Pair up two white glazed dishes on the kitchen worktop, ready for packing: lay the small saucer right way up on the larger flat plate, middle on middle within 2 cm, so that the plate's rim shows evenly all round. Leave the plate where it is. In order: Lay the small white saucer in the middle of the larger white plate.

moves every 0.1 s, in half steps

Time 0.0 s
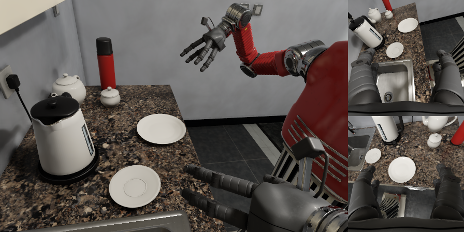C534 R525567446433567469471515595126t518426647i518574647m482574647r482426647e608586502 L531568303473556578595526514126t518574647i518426647m482426647r482574647e607580226

R502498500 L502498500
Rt500498499i500503499m500503499r500497499
Rt500490495i500510495m500510495r500490495
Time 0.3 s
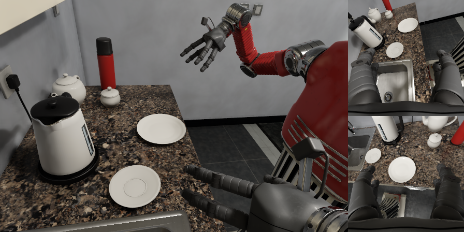C534 R525567446433567469471515595126t518425646i518575646m482575646r482425646e608586502 L531568303473556578595526514126t518574647i518426647m482426647r482574647e608580226

Rt500481488i500520489m500520489r500480489
Rt500476483i500524484m500524484r500476484
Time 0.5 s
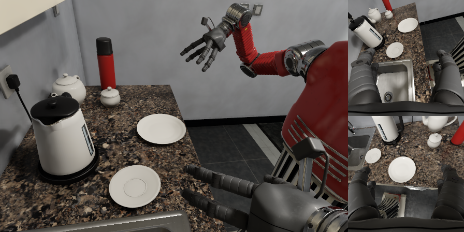C534 R525567446433567469471515595126t518413639i518586641m482586641r482414641e608586502 L531568303473556578595526514126t518574647i518426647m482426647r482574647e608580226

Rt500481485i500520486m500520486r500480486
hold
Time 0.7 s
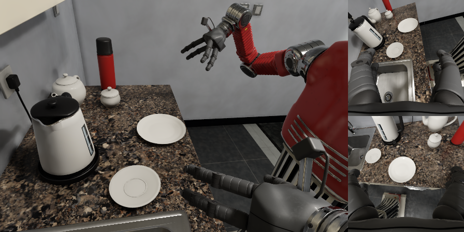C534 R525567446433567469471515595126t518400629i518599632m482599632r482401632e608586502 L531568303473556578595526514126t518574647i518426647m482426647r482574647e608580226

Rt500497496i500506495m500506495r500494495
hold
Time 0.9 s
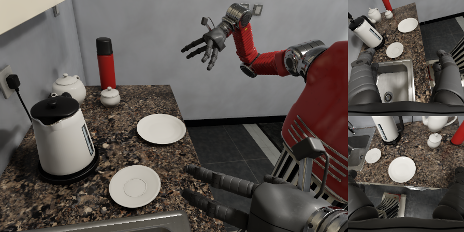C534 R525567446433567469471515595126t518399627i518602629m482602629r482398629e608586502 L531568303473556578595526514126t518574647i518426647m482426647r482574647e608580226

Ri500501499m500501499r500499499
R488500490499498504500t500501501i500498502m500498502r500502502
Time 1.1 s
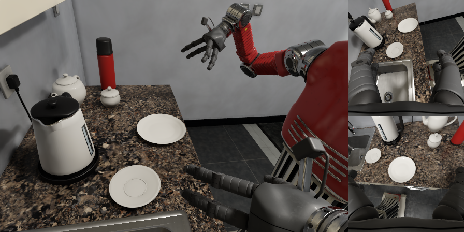C534 R525567446433567469471515594126t518399627i518602629m482602629r482398629e608586502 L531568303473556578595526514126t518574647i518426647m482426647r482574647e608580226

R472504474498494512500t500505504i500492506m500492506r500508506
R452510453495488521500t500504503i500496502m500496502r500504502
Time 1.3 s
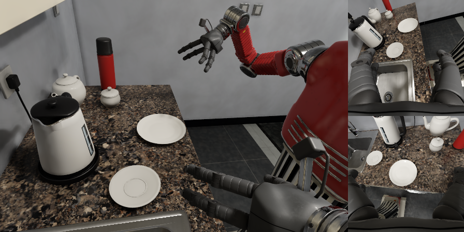C534 R521568442430563466467514593126t518402629i518598632m482598632r482402632e608586502 L531568303473556578595526514126t518574647i518426647m482426647r482574647e608580226

R439514435494484527500t500504503i500495504m500495504r500505504
R435516425493484532500t500512507i500484509m500484509r500516509
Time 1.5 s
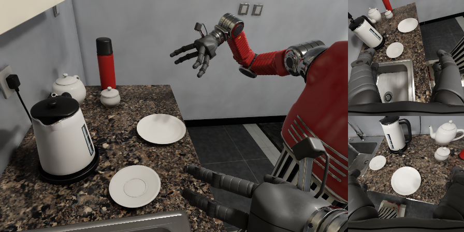C534 R514570435426555460460512591126t518404631i518596633m482596633r482404633e607587502 L531568303473556578595526515126t518574647i518426647m482426647r482574647e608580226

R437520421493484532500t500503503i500498501m500498501r500502501
R440522416491482534500t500503503i500498500m500498500r500502500
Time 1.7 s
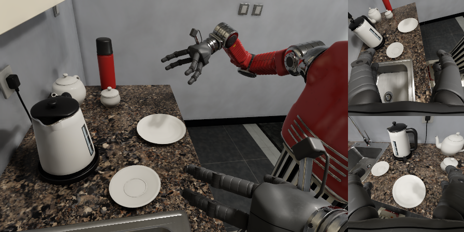C534 R509572428424548456455510589126t518410635i518588638m482588638r482412638e604587501 L531568303473556578595526515126t518574647i518426647m482426647r482574647e608580226

R442524414491482534500t500497499i500496502m500496502r500504502
R448526413491482532500t500505502i500483508m500483508r500517508
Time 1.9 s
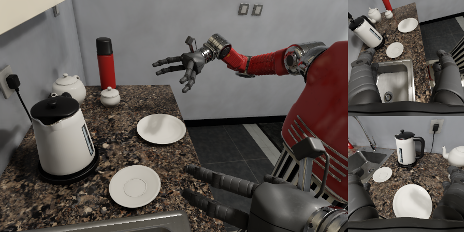C534 R501575416422534448447506584126t518408634i518589637m482589637r482411637e600588500 L531568303473556578595526515126t518574647i518426647m482426647r482574647e608580226

R451528411491482532500t500500501i500497502m500497502r500503502
R460528415499484520500t500503503
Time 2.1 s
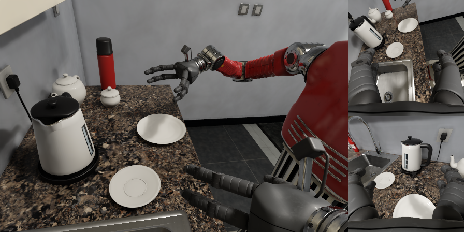C534 R496578406422525442441503581126t518410636i518582641m482582641r482418641e596594496 L531568303473556578595526515126t518574647i518426647m482426647r482574647e608580226

R468524424509486503500t500506504i500491504m500491504r500509504
R473520431516488487500t500519508i500471509m500471509r500529509
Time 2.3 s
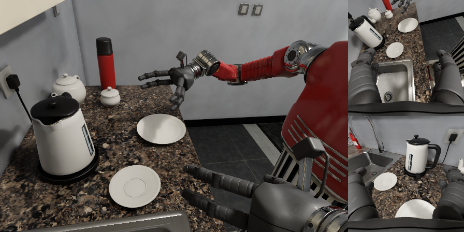C534 R492581398425528440437500578126t518414638i518581641m482581641r482419641e588596492 L531568303473556578595526515126t518574647i518426647m482426647r482574647e608580226

R476518437523488478500t500500501i500503498m500503498r500497498
R478518439524490474500t500495498i500513494m500513494r500487494
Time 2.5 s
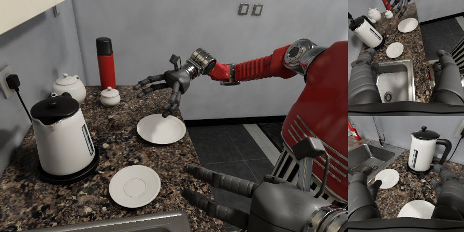C534 R490583392431540440434498575126t518419641i518573644m482573644r482427644e578595487 L531568303473556578595526515126t518574647i518426647m482426647r482574647e608580226

R480520440524490472500
R484520440524490472500
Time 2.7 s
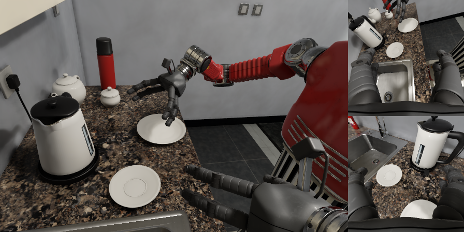C534 R488587385437552442431499573126t518413638i518586639m482586639r482414639e568594481 L531568303473556578595526515126t518574647i518426647m482426647r482574647e608580226

R486520439526490474500
R486524439526490474500
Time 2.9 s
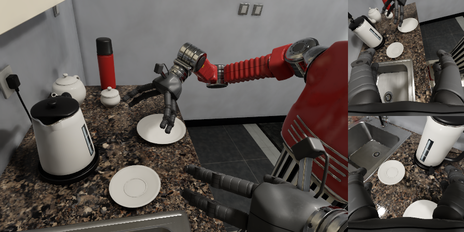C534 R487590379445563445428499570126t518412638i518588638m482588638r482412638e559593474 L531568303473556578595526515126t518574647i518426647m482426647r482574647e608580226

R488526439524490474500
R489526443524490474500
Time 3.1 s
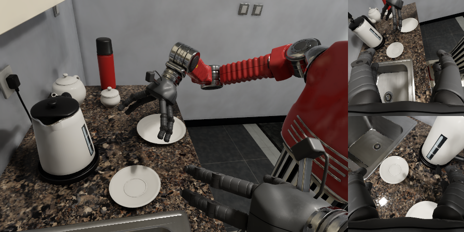C534 R485593372454573450426500567126t518412638i518588638m482588638r482412638e551591465 L531568303473556578595526515126t518574647i518426647m482426647r482574647e608580226

R491526447526492476500
R493526446527494477500e448480415
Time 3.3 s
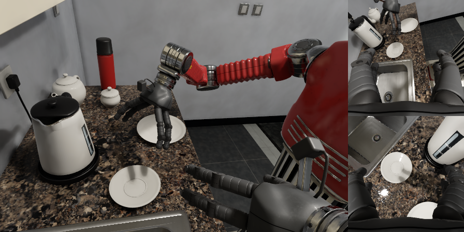C534 R485597367462582456424500565126t518412638i518588638m482588638r482412638e544588457 L531568303473556578595526515126t518574647i518426647m482426647r482574647e608580226

R496528448527496477500
R496532452529496477500
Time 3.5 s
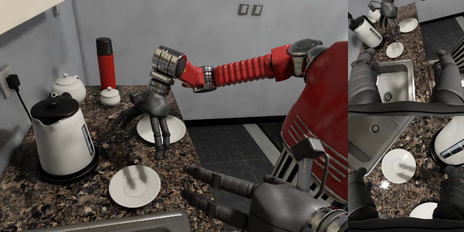C534 R484600361470589464423500564126t518412638i518588638m482588638r482412638e540586447 L531568303473556578595526515126t518574647i518426647m482426647r482574647e607580226

R497534454529496477500
R497538456529496477500
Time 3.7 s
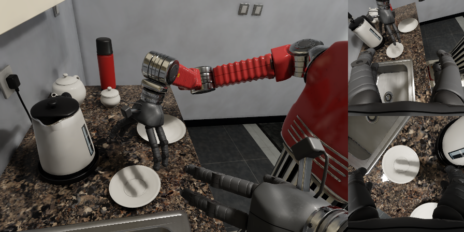C534 R484605357479594474422500562126t518412638i518588638m482588638r482412638e536583438 L531568303473556578595526515126t518574647i518426647m482426647r482574647e607580226

R498540460529496477500
R498544464529496477500
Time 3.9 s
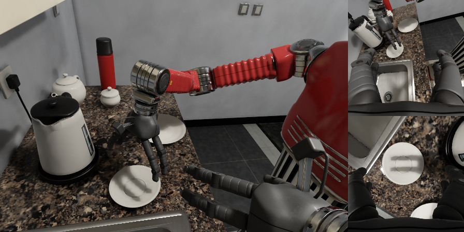C534 R484610353488598484421500561126t518412638i518588638m482588638r482412638e533580429 L531568303473556578595526515126t518574647i518426647m482426647r482574647e607580226

R499546470527496477500
R502542477521496482500
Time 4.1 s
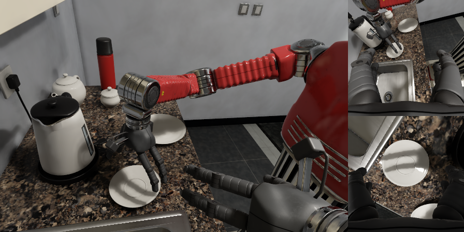C534 R484615350496600494420501560126t518412638i518588638m482588638r482412638e532577420 L531568303473556578595526515126t518574647i518426647m482426647r482574647e607580226

R502534488513498492500
R501528496508498497500
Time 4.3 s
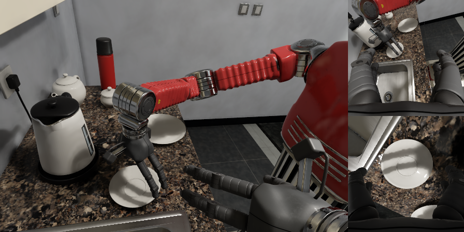C534 R484619349499600498419500559126t518412638i518588638m482588638r482412638e532577415 L531568303473556578595526514126t518574647i518426647m482426647r482574647e607580226

R502516500502500500500
R502506500
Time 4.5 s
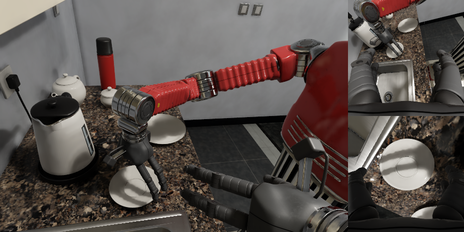C534 R484621349499600499419500559126t518412638i518588638m482588638r482412638e532577414 L531568303473556578595526514126t518574647i518426647m482426647r482574647e607580226

hold
hold
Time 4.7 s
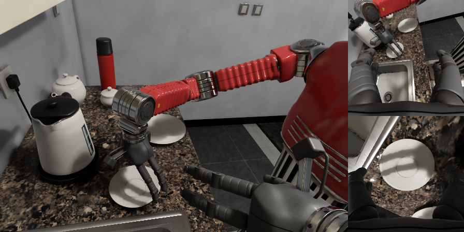C534 R484621349499600499419500559126t518412638i518588638m482588638r482412638e532577414 L531568303473556578595526514126t518574647i518426647m482426647r482574647e607580226

hold
hold
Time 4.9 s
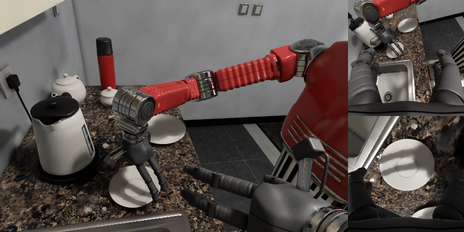C534 R484621349499600499419500559126t518412638i518588638m482588638r482412638e532578414 L531568303473556578595526514126t518574647i518426647m482426647r482574647e607580226

R502496502
R502494502
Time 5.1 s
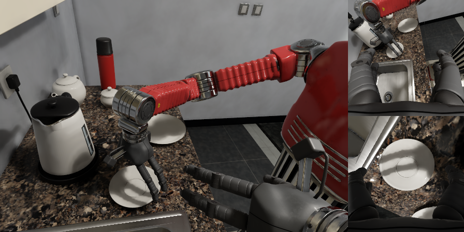C534 R484621349499600499419500559126t518412638i518588638m482588638r482412638e532578415 L531568303473556578595526514126t518574647i518426647m482426647r482574647e607580226

hold
hold
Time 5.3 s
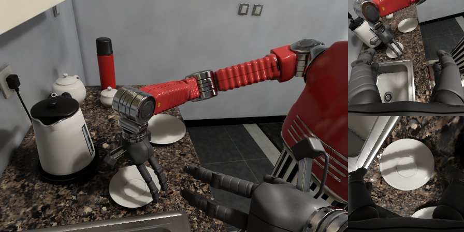C534 R484620349499600499419500559126t518412638i518588638m482588638r482412638e532577415 L531568303473556578595526514126t518574647i518426647m482426647r482574647e607580226

R502500500
R500520500
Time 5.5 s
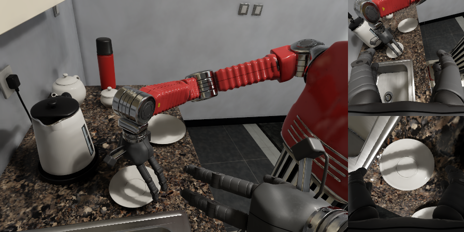C534 R484621349499600499419500559126t518412638i518588638m482588638r482412638e532577415 L531568303473556578595526514126t518574647i518426647m482426647r482574647e607580226

R500542498e509524494
R500544498
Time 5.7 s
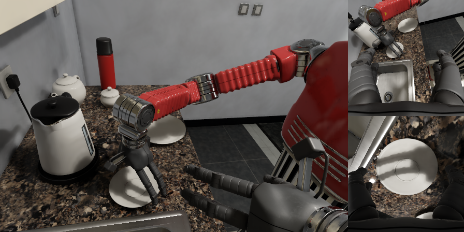C534 R484627349499600499419500559126t518412638i518588638m482588638r482412638e533580414 L531568303473556578595526514126t518574647i518426647m482426647r482574647e607580226

R500534500
R502518500
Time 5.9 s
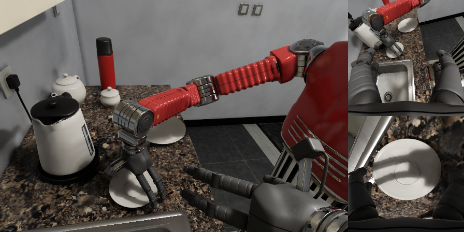C534 R484630349499600499419500559126t518412638i518588638m482588638r482412638e534582414 L531568303473556578595526514126t518574647i518426647m482426647r482574647e607580226

hold
hold
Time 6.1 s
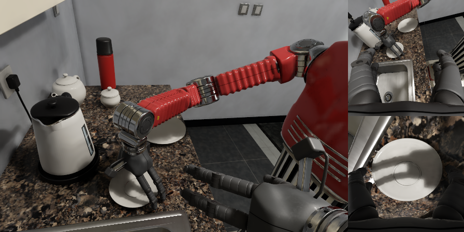C534 R484630349499600499419500559126t518412638i518588638m482588638r482412638e534582414 L531568303473556578595526514126t518574647i518426647m482426647r482574647e607580226

Rt500502501i500498501m500498501r500502501
Rt500506504i500495504m500495504r500505504
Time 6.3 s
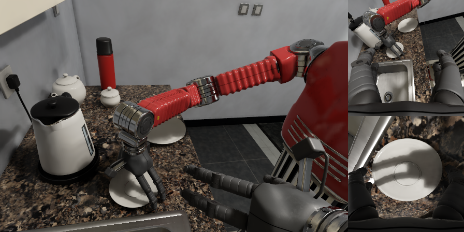C534 R484630348499600499419500559126t518413638i518587638m482587638r482413638e534582414 L531568303473556578595526514126t518574647i518426647m482426647r482574647e607580226

Rt500509506i500491506m500491506r500509506
Rt500511507i500489507m500489507r500511507
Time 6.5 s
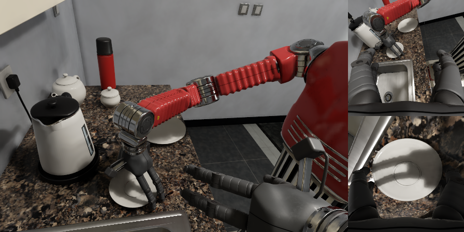C534 R484630348499600499419500559126t518419642i518583642m482583642r482418642e534582414 L531568303473556578595526514126t518574647i518426647m482426647r482574647e607580226

Rt500510506i500488506m500488506r500512506
Rt500509503i500499500m500500499r500501500
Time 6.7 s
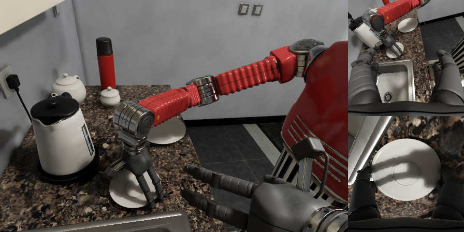C534 R484630348499600499419500559126t518422645i518580644m482580643r482420643e534582414 L531568303473556578595526514126t518574647i518426647m482426647r482574647e607580226

Rt500499499i500494503m500493503r500507503
Rt500505501i500482506m500482506r500518506
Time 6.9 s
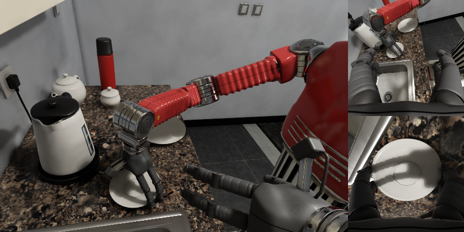C534 R484630348499600499419500559126t518423645i518581643m482582642r482420643e534582414 L531568303473556578595526514126t518574647i518426647m482426647r482574647e607580226

Rt500512503i500469509m500469509r500528508
Rt500515505i500470508m500469509r500531509
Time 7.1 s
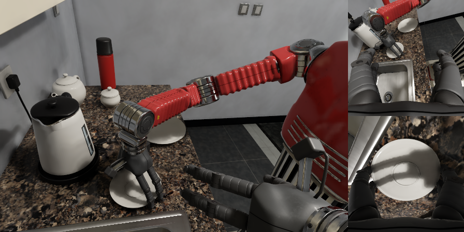C534 R484630349499600499419500559126t519423644i518577644m482578644r482420643e534582414 L531568303473556578595526514126t518574647i518426647m482426647r482574647e607580226

Rm500471508
Rr500532508
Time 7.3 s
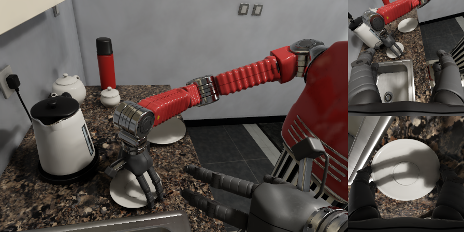C534 R484630349499600499419500559126t519423644i518577645m482578644r482420643e534582414 L531568303473556578595526514126t518574647i518426647m482426647r482574647e607580226

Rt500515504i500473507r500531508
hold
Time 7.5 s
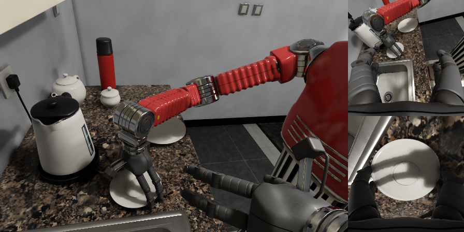C534 R484630349499600499419500559126t519423644i518577644m482578644r482421644e534582414 L531568303473556578595526514126t518574647i518426647m482426647r482574647e607580226

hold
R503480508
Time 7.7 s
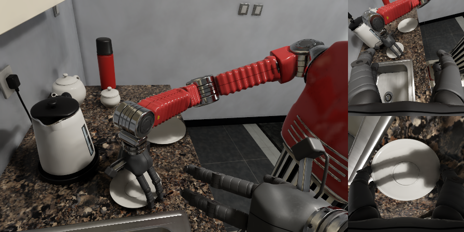C534 R484630349499600499419500559126t519423644i518577644m482578644r482421644e534582414 L531568303473556578595526514126t518574647i518426647m482426647r482574647e607580226

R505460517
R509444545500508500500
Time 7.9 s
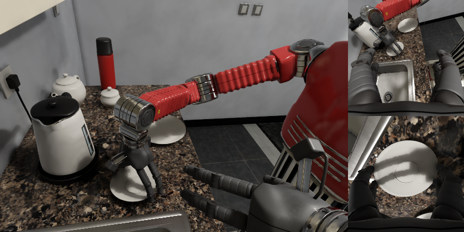C534 R484625351499600499420500559114t519432647i518562649m482563649r482436649e533581416 L531568303473556578595526514126t518574647i518426647m482426647r482574647e607580226

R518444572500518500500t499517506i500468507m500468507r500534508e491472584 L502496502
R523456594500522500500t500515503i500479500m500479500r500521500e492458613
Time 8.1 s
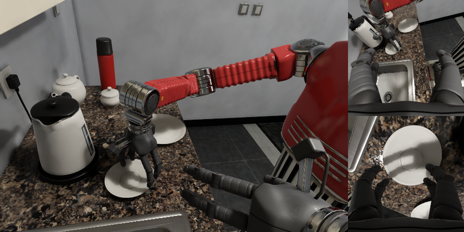C534 R486619360498600499424499565092t519440649i518548652m482548652r482453652e532578424 L531568303473556578595526514126t518574647i518426647m482426647r482574647e607580226

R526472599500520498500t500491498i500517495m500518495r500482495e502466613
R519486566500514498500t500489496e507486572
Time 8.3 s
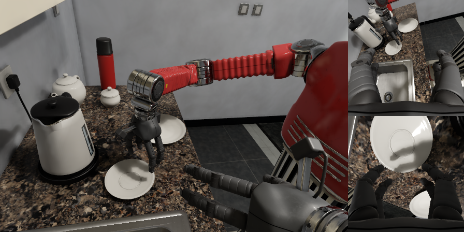C534 R489617370498600499429500571095t519439649i518550651m482550651r482450651e532574437 L531568303473556578596526514126t518574647i518426647m482426647r482574647e607580226

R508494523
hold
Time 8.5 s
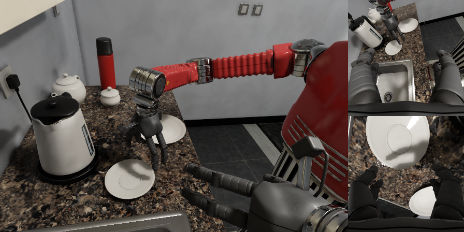C534 R489617371498600499430500571118t519432647i518566647m482567647r482434647e533574440 L531568303473556578595526514126t518574647i518426647m482426647r482574647e607580226

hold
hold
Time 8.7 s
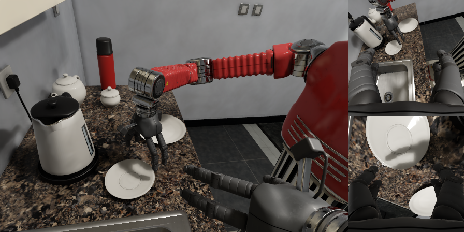C534 R489617371499600499430500571120t519432646i518568647m482568647r482432647e533574440 L531568303473556578595526514126t518574647i518426647m482426647r482574647e607580226

hold
R499496494t500502500i500499500m500498500r500501500
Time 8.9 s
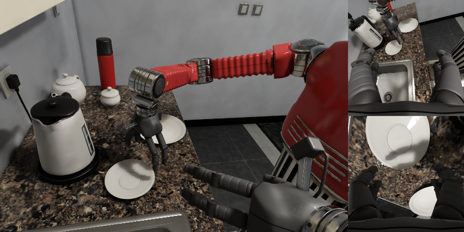C534 R489617371499600499430500571120t519431646i518568647m482568647r482432646e533574440 L531568303473556578595526514126t518574647i518426647m482426647r482574647e607580226

R494498489500502500500t500498500i500502500m500502500r500498500
R489498483500504500500t500494500i500506500m500506500r500494500
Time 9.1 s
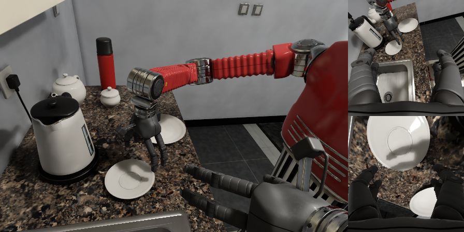C534 R488617369499600499431500572121t519431646i518569647m482569647r482431646e532574438 L531568303473556578595526514126t518574647i518426647m482426647r482574647e607580226

R488498478500504500500t500491498i500510498m500510498r500491498
R485498470500506500500t500490496i500511496m500510496r500489496
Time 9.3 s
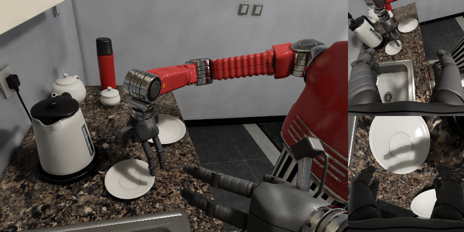C534 R486617367499600499432500573126t519425645i518575646m482575646r482426646e532573435 L531568303473556578595526514126t518574647i518426647m482426647r482574647e607580226

R481500467500508502500t500489494i500511494m500510494r500489494
R478500465500508502500t500488493i500512493m500511493r500488493
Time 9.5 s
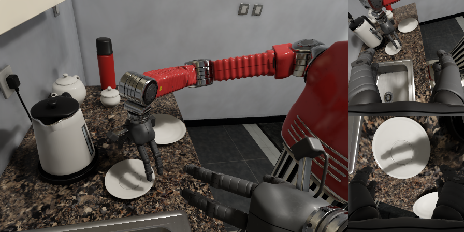C534 R484618363499600499434500575126t519418642i518581642m482580643r482419642e531573431 L531568303473556578595526514126t518574647i518426647m482426647r482574647e607580226

R481502467500506500500m500509494
R483504470498504500500
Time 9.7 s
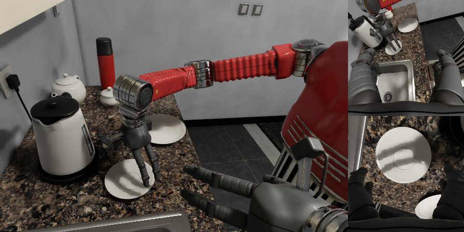C534 R482618359499600499436500577126t519412638i518587639m482586639r482413639e530572426 L531568303473556578595526515126t518574647i518426647m482426647r482574647e607580226

R486504476498504502500
R489504482500504502500
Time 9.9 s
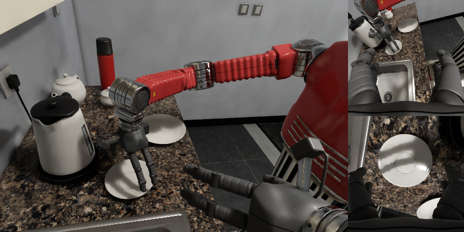C534 R480619357499600499437500577126t519412638i518588638m482588638r482413638e530571423 L531568303473556578595526515126t518574647i518426647m482426647r482574647e607580226

R494506485
R496508490
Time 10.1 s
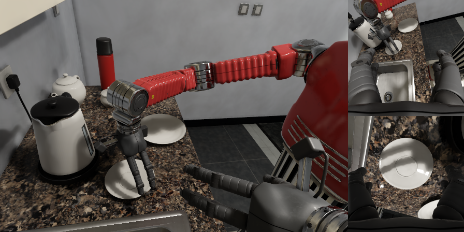C534 R479620355498600499437500578126t519412638i518588638m482588638r482412638e530571420 L531568303473556578595526514126t518574647i518426647m482426647r482574647e607580226

R499506496
hold
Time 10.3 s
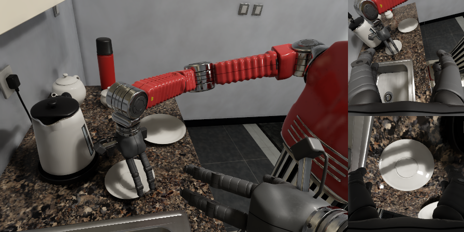C534 R479621355498600499437500578126t519412638i518588638m482588638r482412638e530571420 L531568303473556578595526514126t518574647i518426647m482426647r482574647e607580226

hold
hold
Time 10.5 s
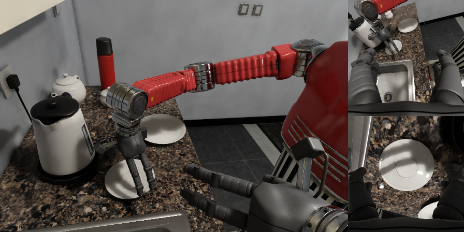C534 R479621355498600499437500578126t519412638i518588638m482588638r482412638e530571420 L531568303473556578595526514126t518574647i518426647m482426647r482574647e607580226

R500520500
R498542498
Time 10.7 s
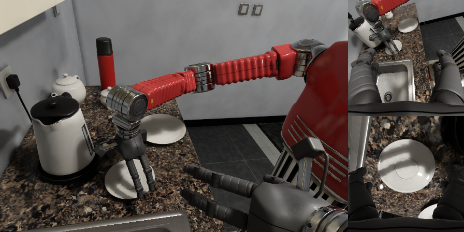C534 R479624355498600499437500578126t519412638i518588638m482588638r482412638e531572420 L531568303473556578595526514126t518574647i518426647m482426647r482574647e607580226

R500544498498502498500
R500534500
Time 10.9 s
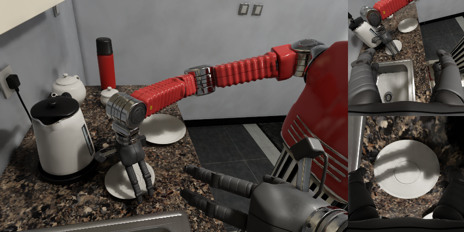C534 R478628355499600498438501578126t519412638i518588638m482588638r482412638e531574419 L531568303473556578595526514126t518574647i518426647m482426647r482574647e607580226

R502516502500500500500
hold
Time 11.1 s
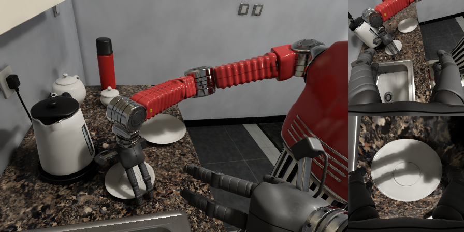C534 R479631355499600498438501578126t519412638i518588638m482588638r482412638e531575419 L531568303473556578595526514126t518574647i518426647m482426647r482574647e607580226

R502496500
Rt500503502i500496502m500499501r500502502
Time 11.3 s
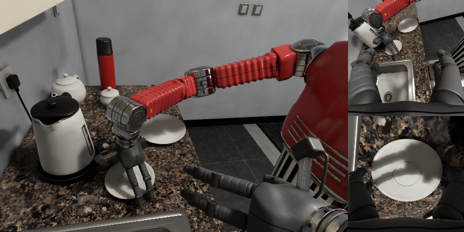C534 R479631355499600498438501578126t519412638i518588638m482588638r482412638e531575419 L531568303473556578595526514126t518574647i518426647m482426647r482574647e607580226

Rt500506504i500493504m500496503r500506504
Rt500509506i500490506m500492505r500509506
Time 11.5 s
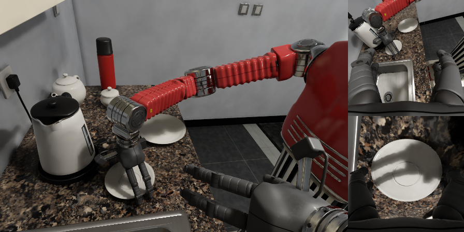C534 R479631355499600498438501578126t519416640i518584641m482586639r482415640e531575419 L531568303473556578595526514126t518574647i518426647m482426647r482574647e607580226

Rt500510507i500488507m500490507r500512507
Rt500510505i500489505m500489506r500512505
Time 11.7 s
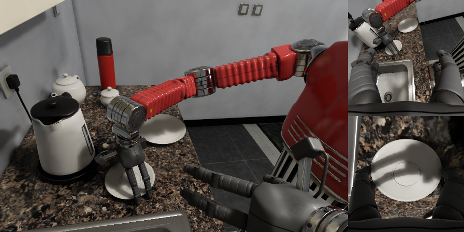C534 R479630355499600498438501578126t519421644i518580644m482582642r482420644e531575419 L531568303473556578595526514126t518574647i518426647m482426647r482574647e607580226

Rt500509503i500502499m500494503r500503501
Rt500503500i500491503m500492503r500511504
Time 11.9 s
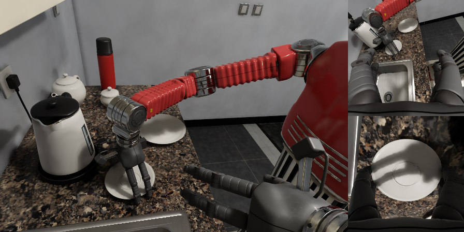C534 R479630355499600499438500578126t519423645i518581643m482582642r482421644e531575419 L531568303473556578595526514126t518574647i518426647m482426647r482574647e607580226

Rt500509502i500479507m500481506r500521507
Rt500514504i500467509m500470508r500531508
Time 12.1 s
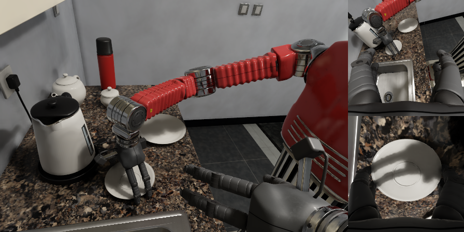C534 R479630355499600499438500578126t519423644i518578644m482580643r482422644e531575419 L531568303473556578595526514126t518574647i518426647m482426647r482574647e607580226

Rt500515505i500469508
Ri500471508m500473508
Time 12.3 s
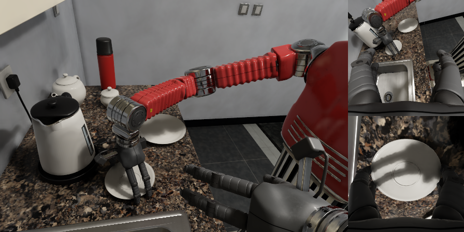C534 R479630355499600499438500578126t519423644i518577644m482579643r482422644e531575419 L531568303473556578595526514126t518574647i518426647m482426647r482574647e607580226

Rt499515505m500474507
hold
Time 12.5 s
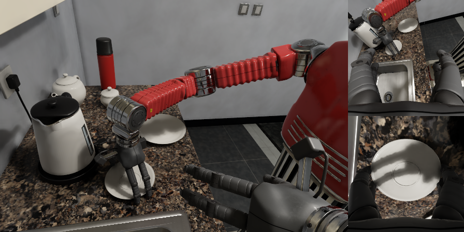C534 R479630355499600499438500578126t519423644i518577644m482579643r482422644e531575419 L531568303473556578595526514126t518574647i518426647m482426647r482574647e607580226

R502496500t499516505m500475507
R503480504
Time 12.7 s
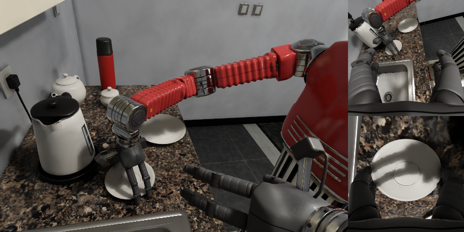C534 R479630355499600499438500578126t519423644i518577644m482579643r482422644e531575419 L531568303473556578595526514126t518574647i518426647m482426647r482574647e607580226

R506460513
R514444538500504500500
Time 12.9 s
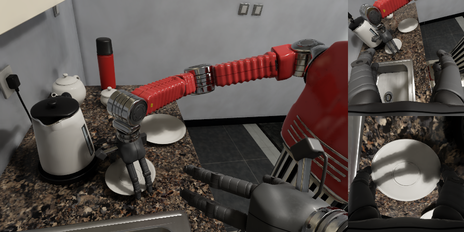C534 R479625357499600499438500578126t519423644i518577644m482579643r482422644e531574421 L531568303473556578596526514126t518574647i518426647m482426647r482574647e607580226

R525444565500508500500
R530454584500510500500e510504590
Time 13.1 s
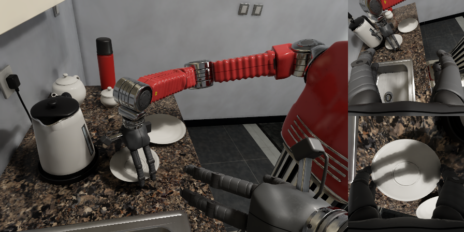C534 R482620365498600499441500580126t519423644i518577644m482579643r482422644e531573428 L531568303473556578595526514126t518574647i518426647m482426647r482574647e607580226

R533468594500510500500
R534478600500510500500
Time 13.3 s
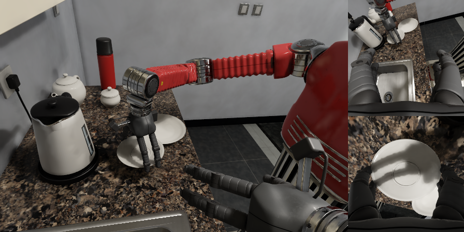C534 R485617375498600499444500583126t519423644i518577644m482579643r482422644e533574439 L531568303473556578596526514126t518574647i518426647m482426647r482574647e607580226

R534484598500510498500e526486601
R536492598500510498500e532484598
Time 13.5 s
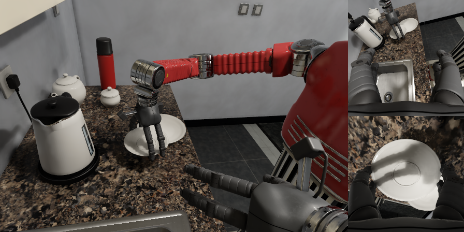C534 R489616386498600498447500585126t519423644i518577644m482579643r482422644e535573450 L531568303473556578596526514126t518574647i518426647m482426647r482574647e607580226

R536496600500510500500e539492595
R536504600502510498500
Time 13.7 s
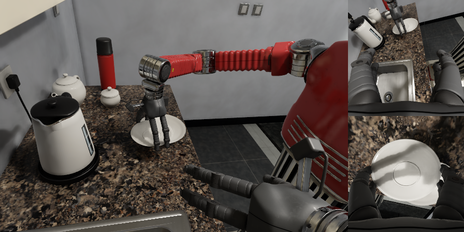C534 R492617397498600498450500587126t519423644i518577644m482579643r482422644e540572461 L531568303473556578596526514126t518574647i518426647m482426647r482574647e607580226

R534508596500508498500
R531516592500508500500
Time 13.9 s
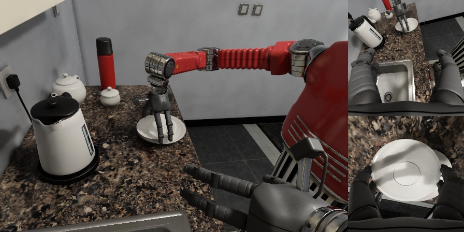C534 R496618407498600498453501588126t519423644i518577644m482579643r482422644e545572470 L531568303473556578596526514126t518574647i518426647m482426647r482574647e607580226

R529522580500508500500
R522530559502506498500
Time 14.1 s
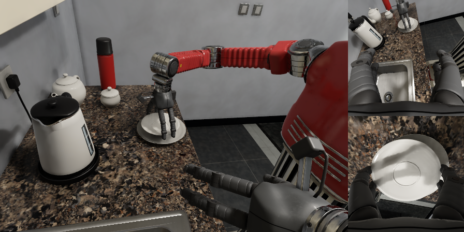C534 R499622415498600498456501590126t519423644i518577644m482579643r482422644e551572478 L531568303473556578595526514126t518574647i518426647m482426647r482574647e607580226

R514534538
R507530519
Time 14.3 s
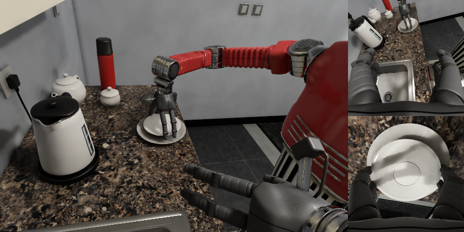C534 R500626419499600499456500590126t519423644i518577644m482579643r482422644e554572481 L531568303473556578595526514126t518574647i518426647m482426647r482574647e607580226

R503520508
R502510502
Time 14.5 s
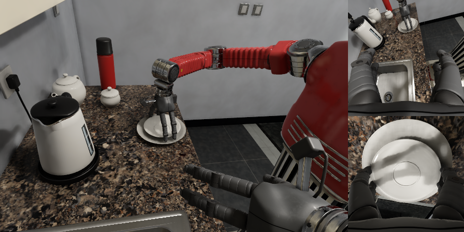C534 R500628419499600499456500590126t519423644i518577644m482579643r482422644e555573481 L531568303473556578595526514126t518574647i518426647m482426647r482574647e607580226

hold
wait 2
R502496500t500508503i500486505m500488505r500515506
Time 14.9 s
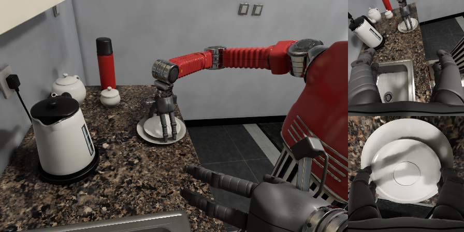C534 R500628419499600499456500590126t519423644i518577644m482579643r482422644e555573481 L531568303473556578595526514126t518574647i518426647m482426647r482574647e607580226

Rt500499500i500500501m500500501r500500501
Ri500501500m500501500r500499500
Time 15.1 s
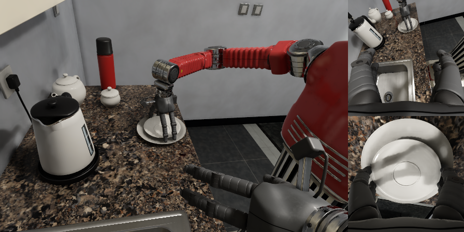C534 R500628419499600499456500590126t519422644i518579644m482580643r482421644e555573481 L531568303473556578595526514126t518574647i518426647m482426647r482574647e607580226

Rt500499499m500500499r500499499
Ri500500499m500500499
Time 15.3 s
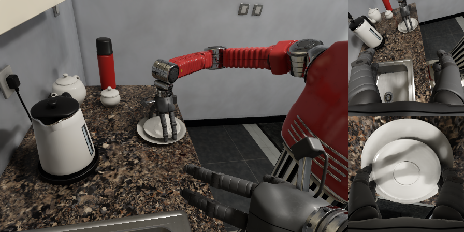C534 R500628419499600499456500590126t519421644i518580644m482581643r482420644e555573481 L531568303473556578595526514126t518574647i518426647m482426647r482574647e607580226

Rt500499499m500501499r500499499
Rt500497498i500503498m500503498r500497498
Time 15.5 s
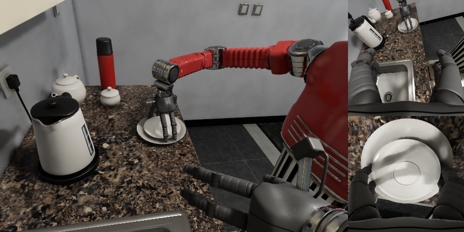C534 R500628419499600499456500590126t519420643i518580643m482581642r482420643e555573481 L531568303473556578595526514126t518574647i518426647m482426647r482574647e607580226

Ri500503497r500497498
Rt500497498i500502498
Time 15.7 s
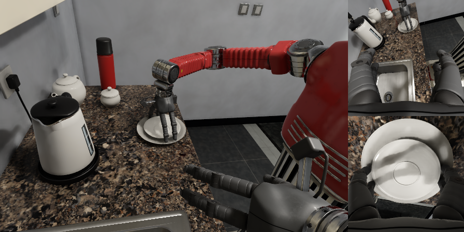C534 R500628419499600499456500590126t519418641i518581642m482583641r482418642e555573481 L531568303473556578595526514126t518574647i518426647m482426647r482574647e607580226

Rt500498499i500502499
R502486502498500502500t500496498i500504498m500504498r500497498
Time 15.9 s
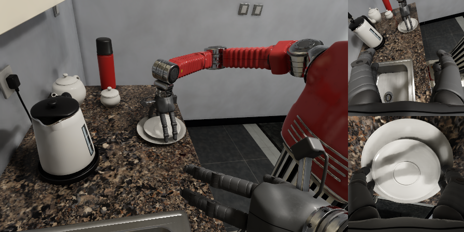C534 R500628419499600499456500590126t519417641i518583641m482583640r482417641e555573481 L531568303473556578595526514126t518574647i518426647m482426647r482574647e607580226

R504464501497500507500t500493496i500507496m500507496r500494496
R507450503494500513500t500491493i500510493m500511493r500490493
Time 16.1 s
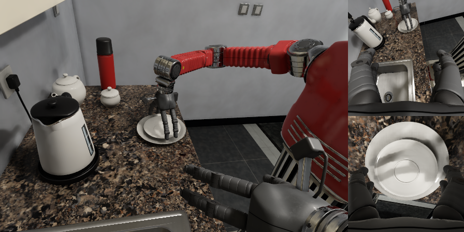C534 R500625419497600498456500590126t519414639i518585640m482586639r482415640e555572482 L531568303473556578595526514126t518574647i518426647m482426647r482574647e607580226

R509446505488500524500t500489491i500512492m500513492r500488492
R513448506485500531500t500489490i500513491m500513491r500487491
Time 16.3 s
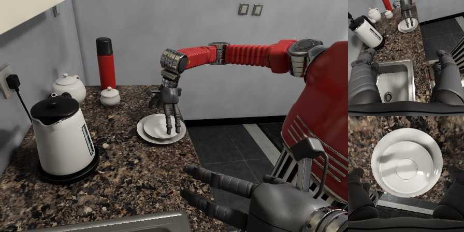C534 R501618420485599492456500590126t519406633i518593634m482596633r482406634e559570486 L531568303473556578595526514126t518574647i518426647m482426647r482574647e607580226

R518448509483500533500t500491493i500511493m500509494r500489493
R520450509483500535500
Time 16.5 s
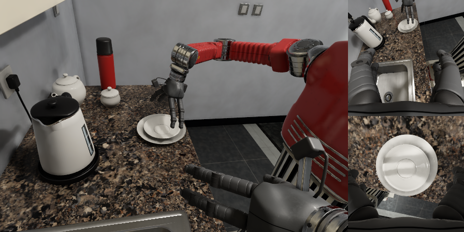C534 R502612420473595486456500590126t519400628i518600630m482601630r482399630e565567492 L531568303473556578595526514126t518574647i518426647m482426647r482574647e607580226

R522452511483500535500
R524452510483500533500
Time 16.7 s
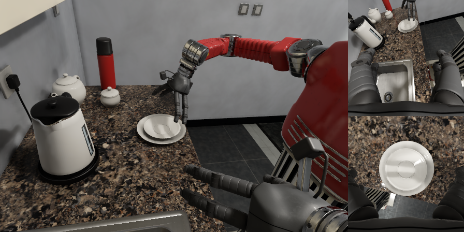C534 R504607421461590481456500590126t519399627i518602629m482602629r482397628e573563498 L531568303473556578596526514126t518574647i518426647m482426647r482574647e607580226

R526454512483500533500
R526460512485500531500
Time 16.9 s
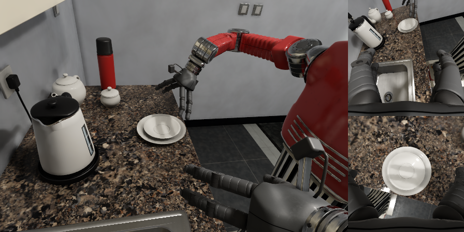C534 R506603422450583475456500590126t519399627i518602629m482602629r482397628e581558503 L531568303473556578596526514126t518574647i518426647m482426647r482574647e607580226

R524470510488500524500
R515480508492498515500
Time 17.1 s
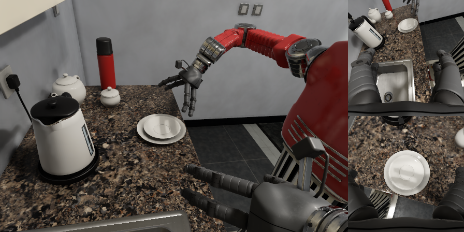C534 R509600423443578472456500590126t519399627i518602629m482602629r482397628e588553506 L531568303473556578595526514126t518574647i518426647m482426647r482574647e607580226

R507492503
R502498502498500500500
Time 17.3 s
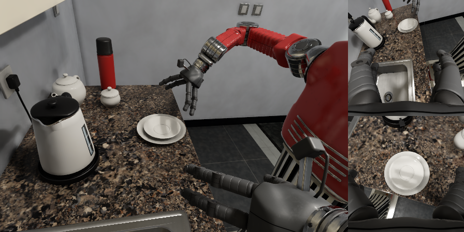C534 R509599423443577471455500589126t519399627i518602629m482602629r482397628e591551507 L531568303473556578595526514126t518574647i518426647m482426647r482574647e607580226

hold
hold
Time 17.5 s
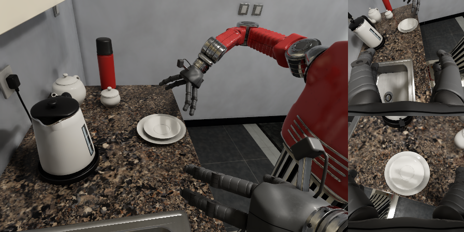C534 R509599424443577471456501590126t519399627i518602629m482602629r482397628e591551507 L531568303473556578595526514126t518574647i518426647m482426647r482574647e607580226

hold
R500498500
hold
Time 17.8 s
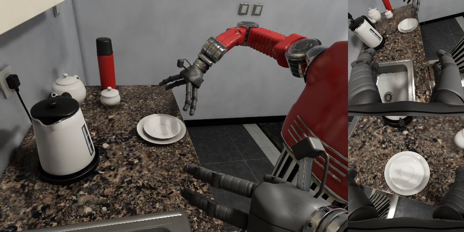C534 R509599424443577471456501590126t519399627i518602629m482602629r482397628e591551507 L531568303473556578595526514126t518574647i518426647m482426647r482574647e607580226

hold
hold
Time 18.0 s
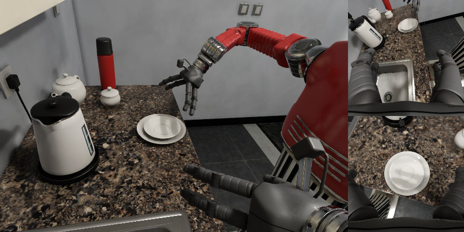C534 R509599424443577471456501590126t519399627i518602629m482602629r482397628e591551507 L531568303473556578595526514126t518574647i518426647m482426647r482574647e607580226

hold
hold
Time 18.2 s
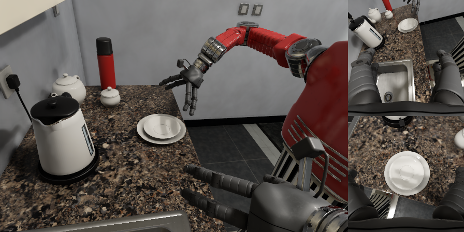C534 R509599424443577471456501590126t519399627i518602629m482602629r482397628e591551507 L531568303473556578595526514126t518574647i518426647m482426647r482574647e607580226

hold
hold
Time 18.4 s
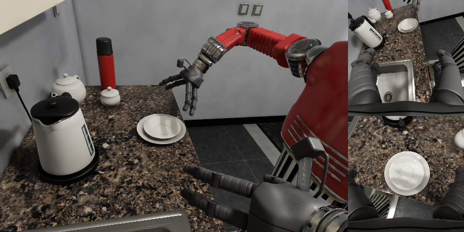C534 R509599424443577471456501590126t519399627i518602629m482602629r482397628e591551507 L531568303473556578595526514126t518574647i518426647m482426647r482574647e607580226

hold
hold
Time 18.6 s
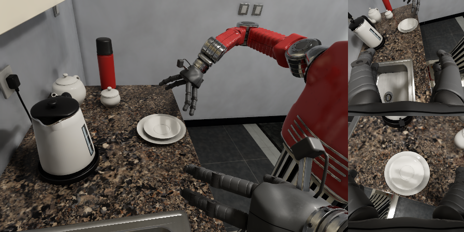C534 R509599424443577471456501590126t519399627i518602629m482602629r482397628e591551507 L531568303473556578595526514126t518574647i518426647m482426647r482574647e607580226

done
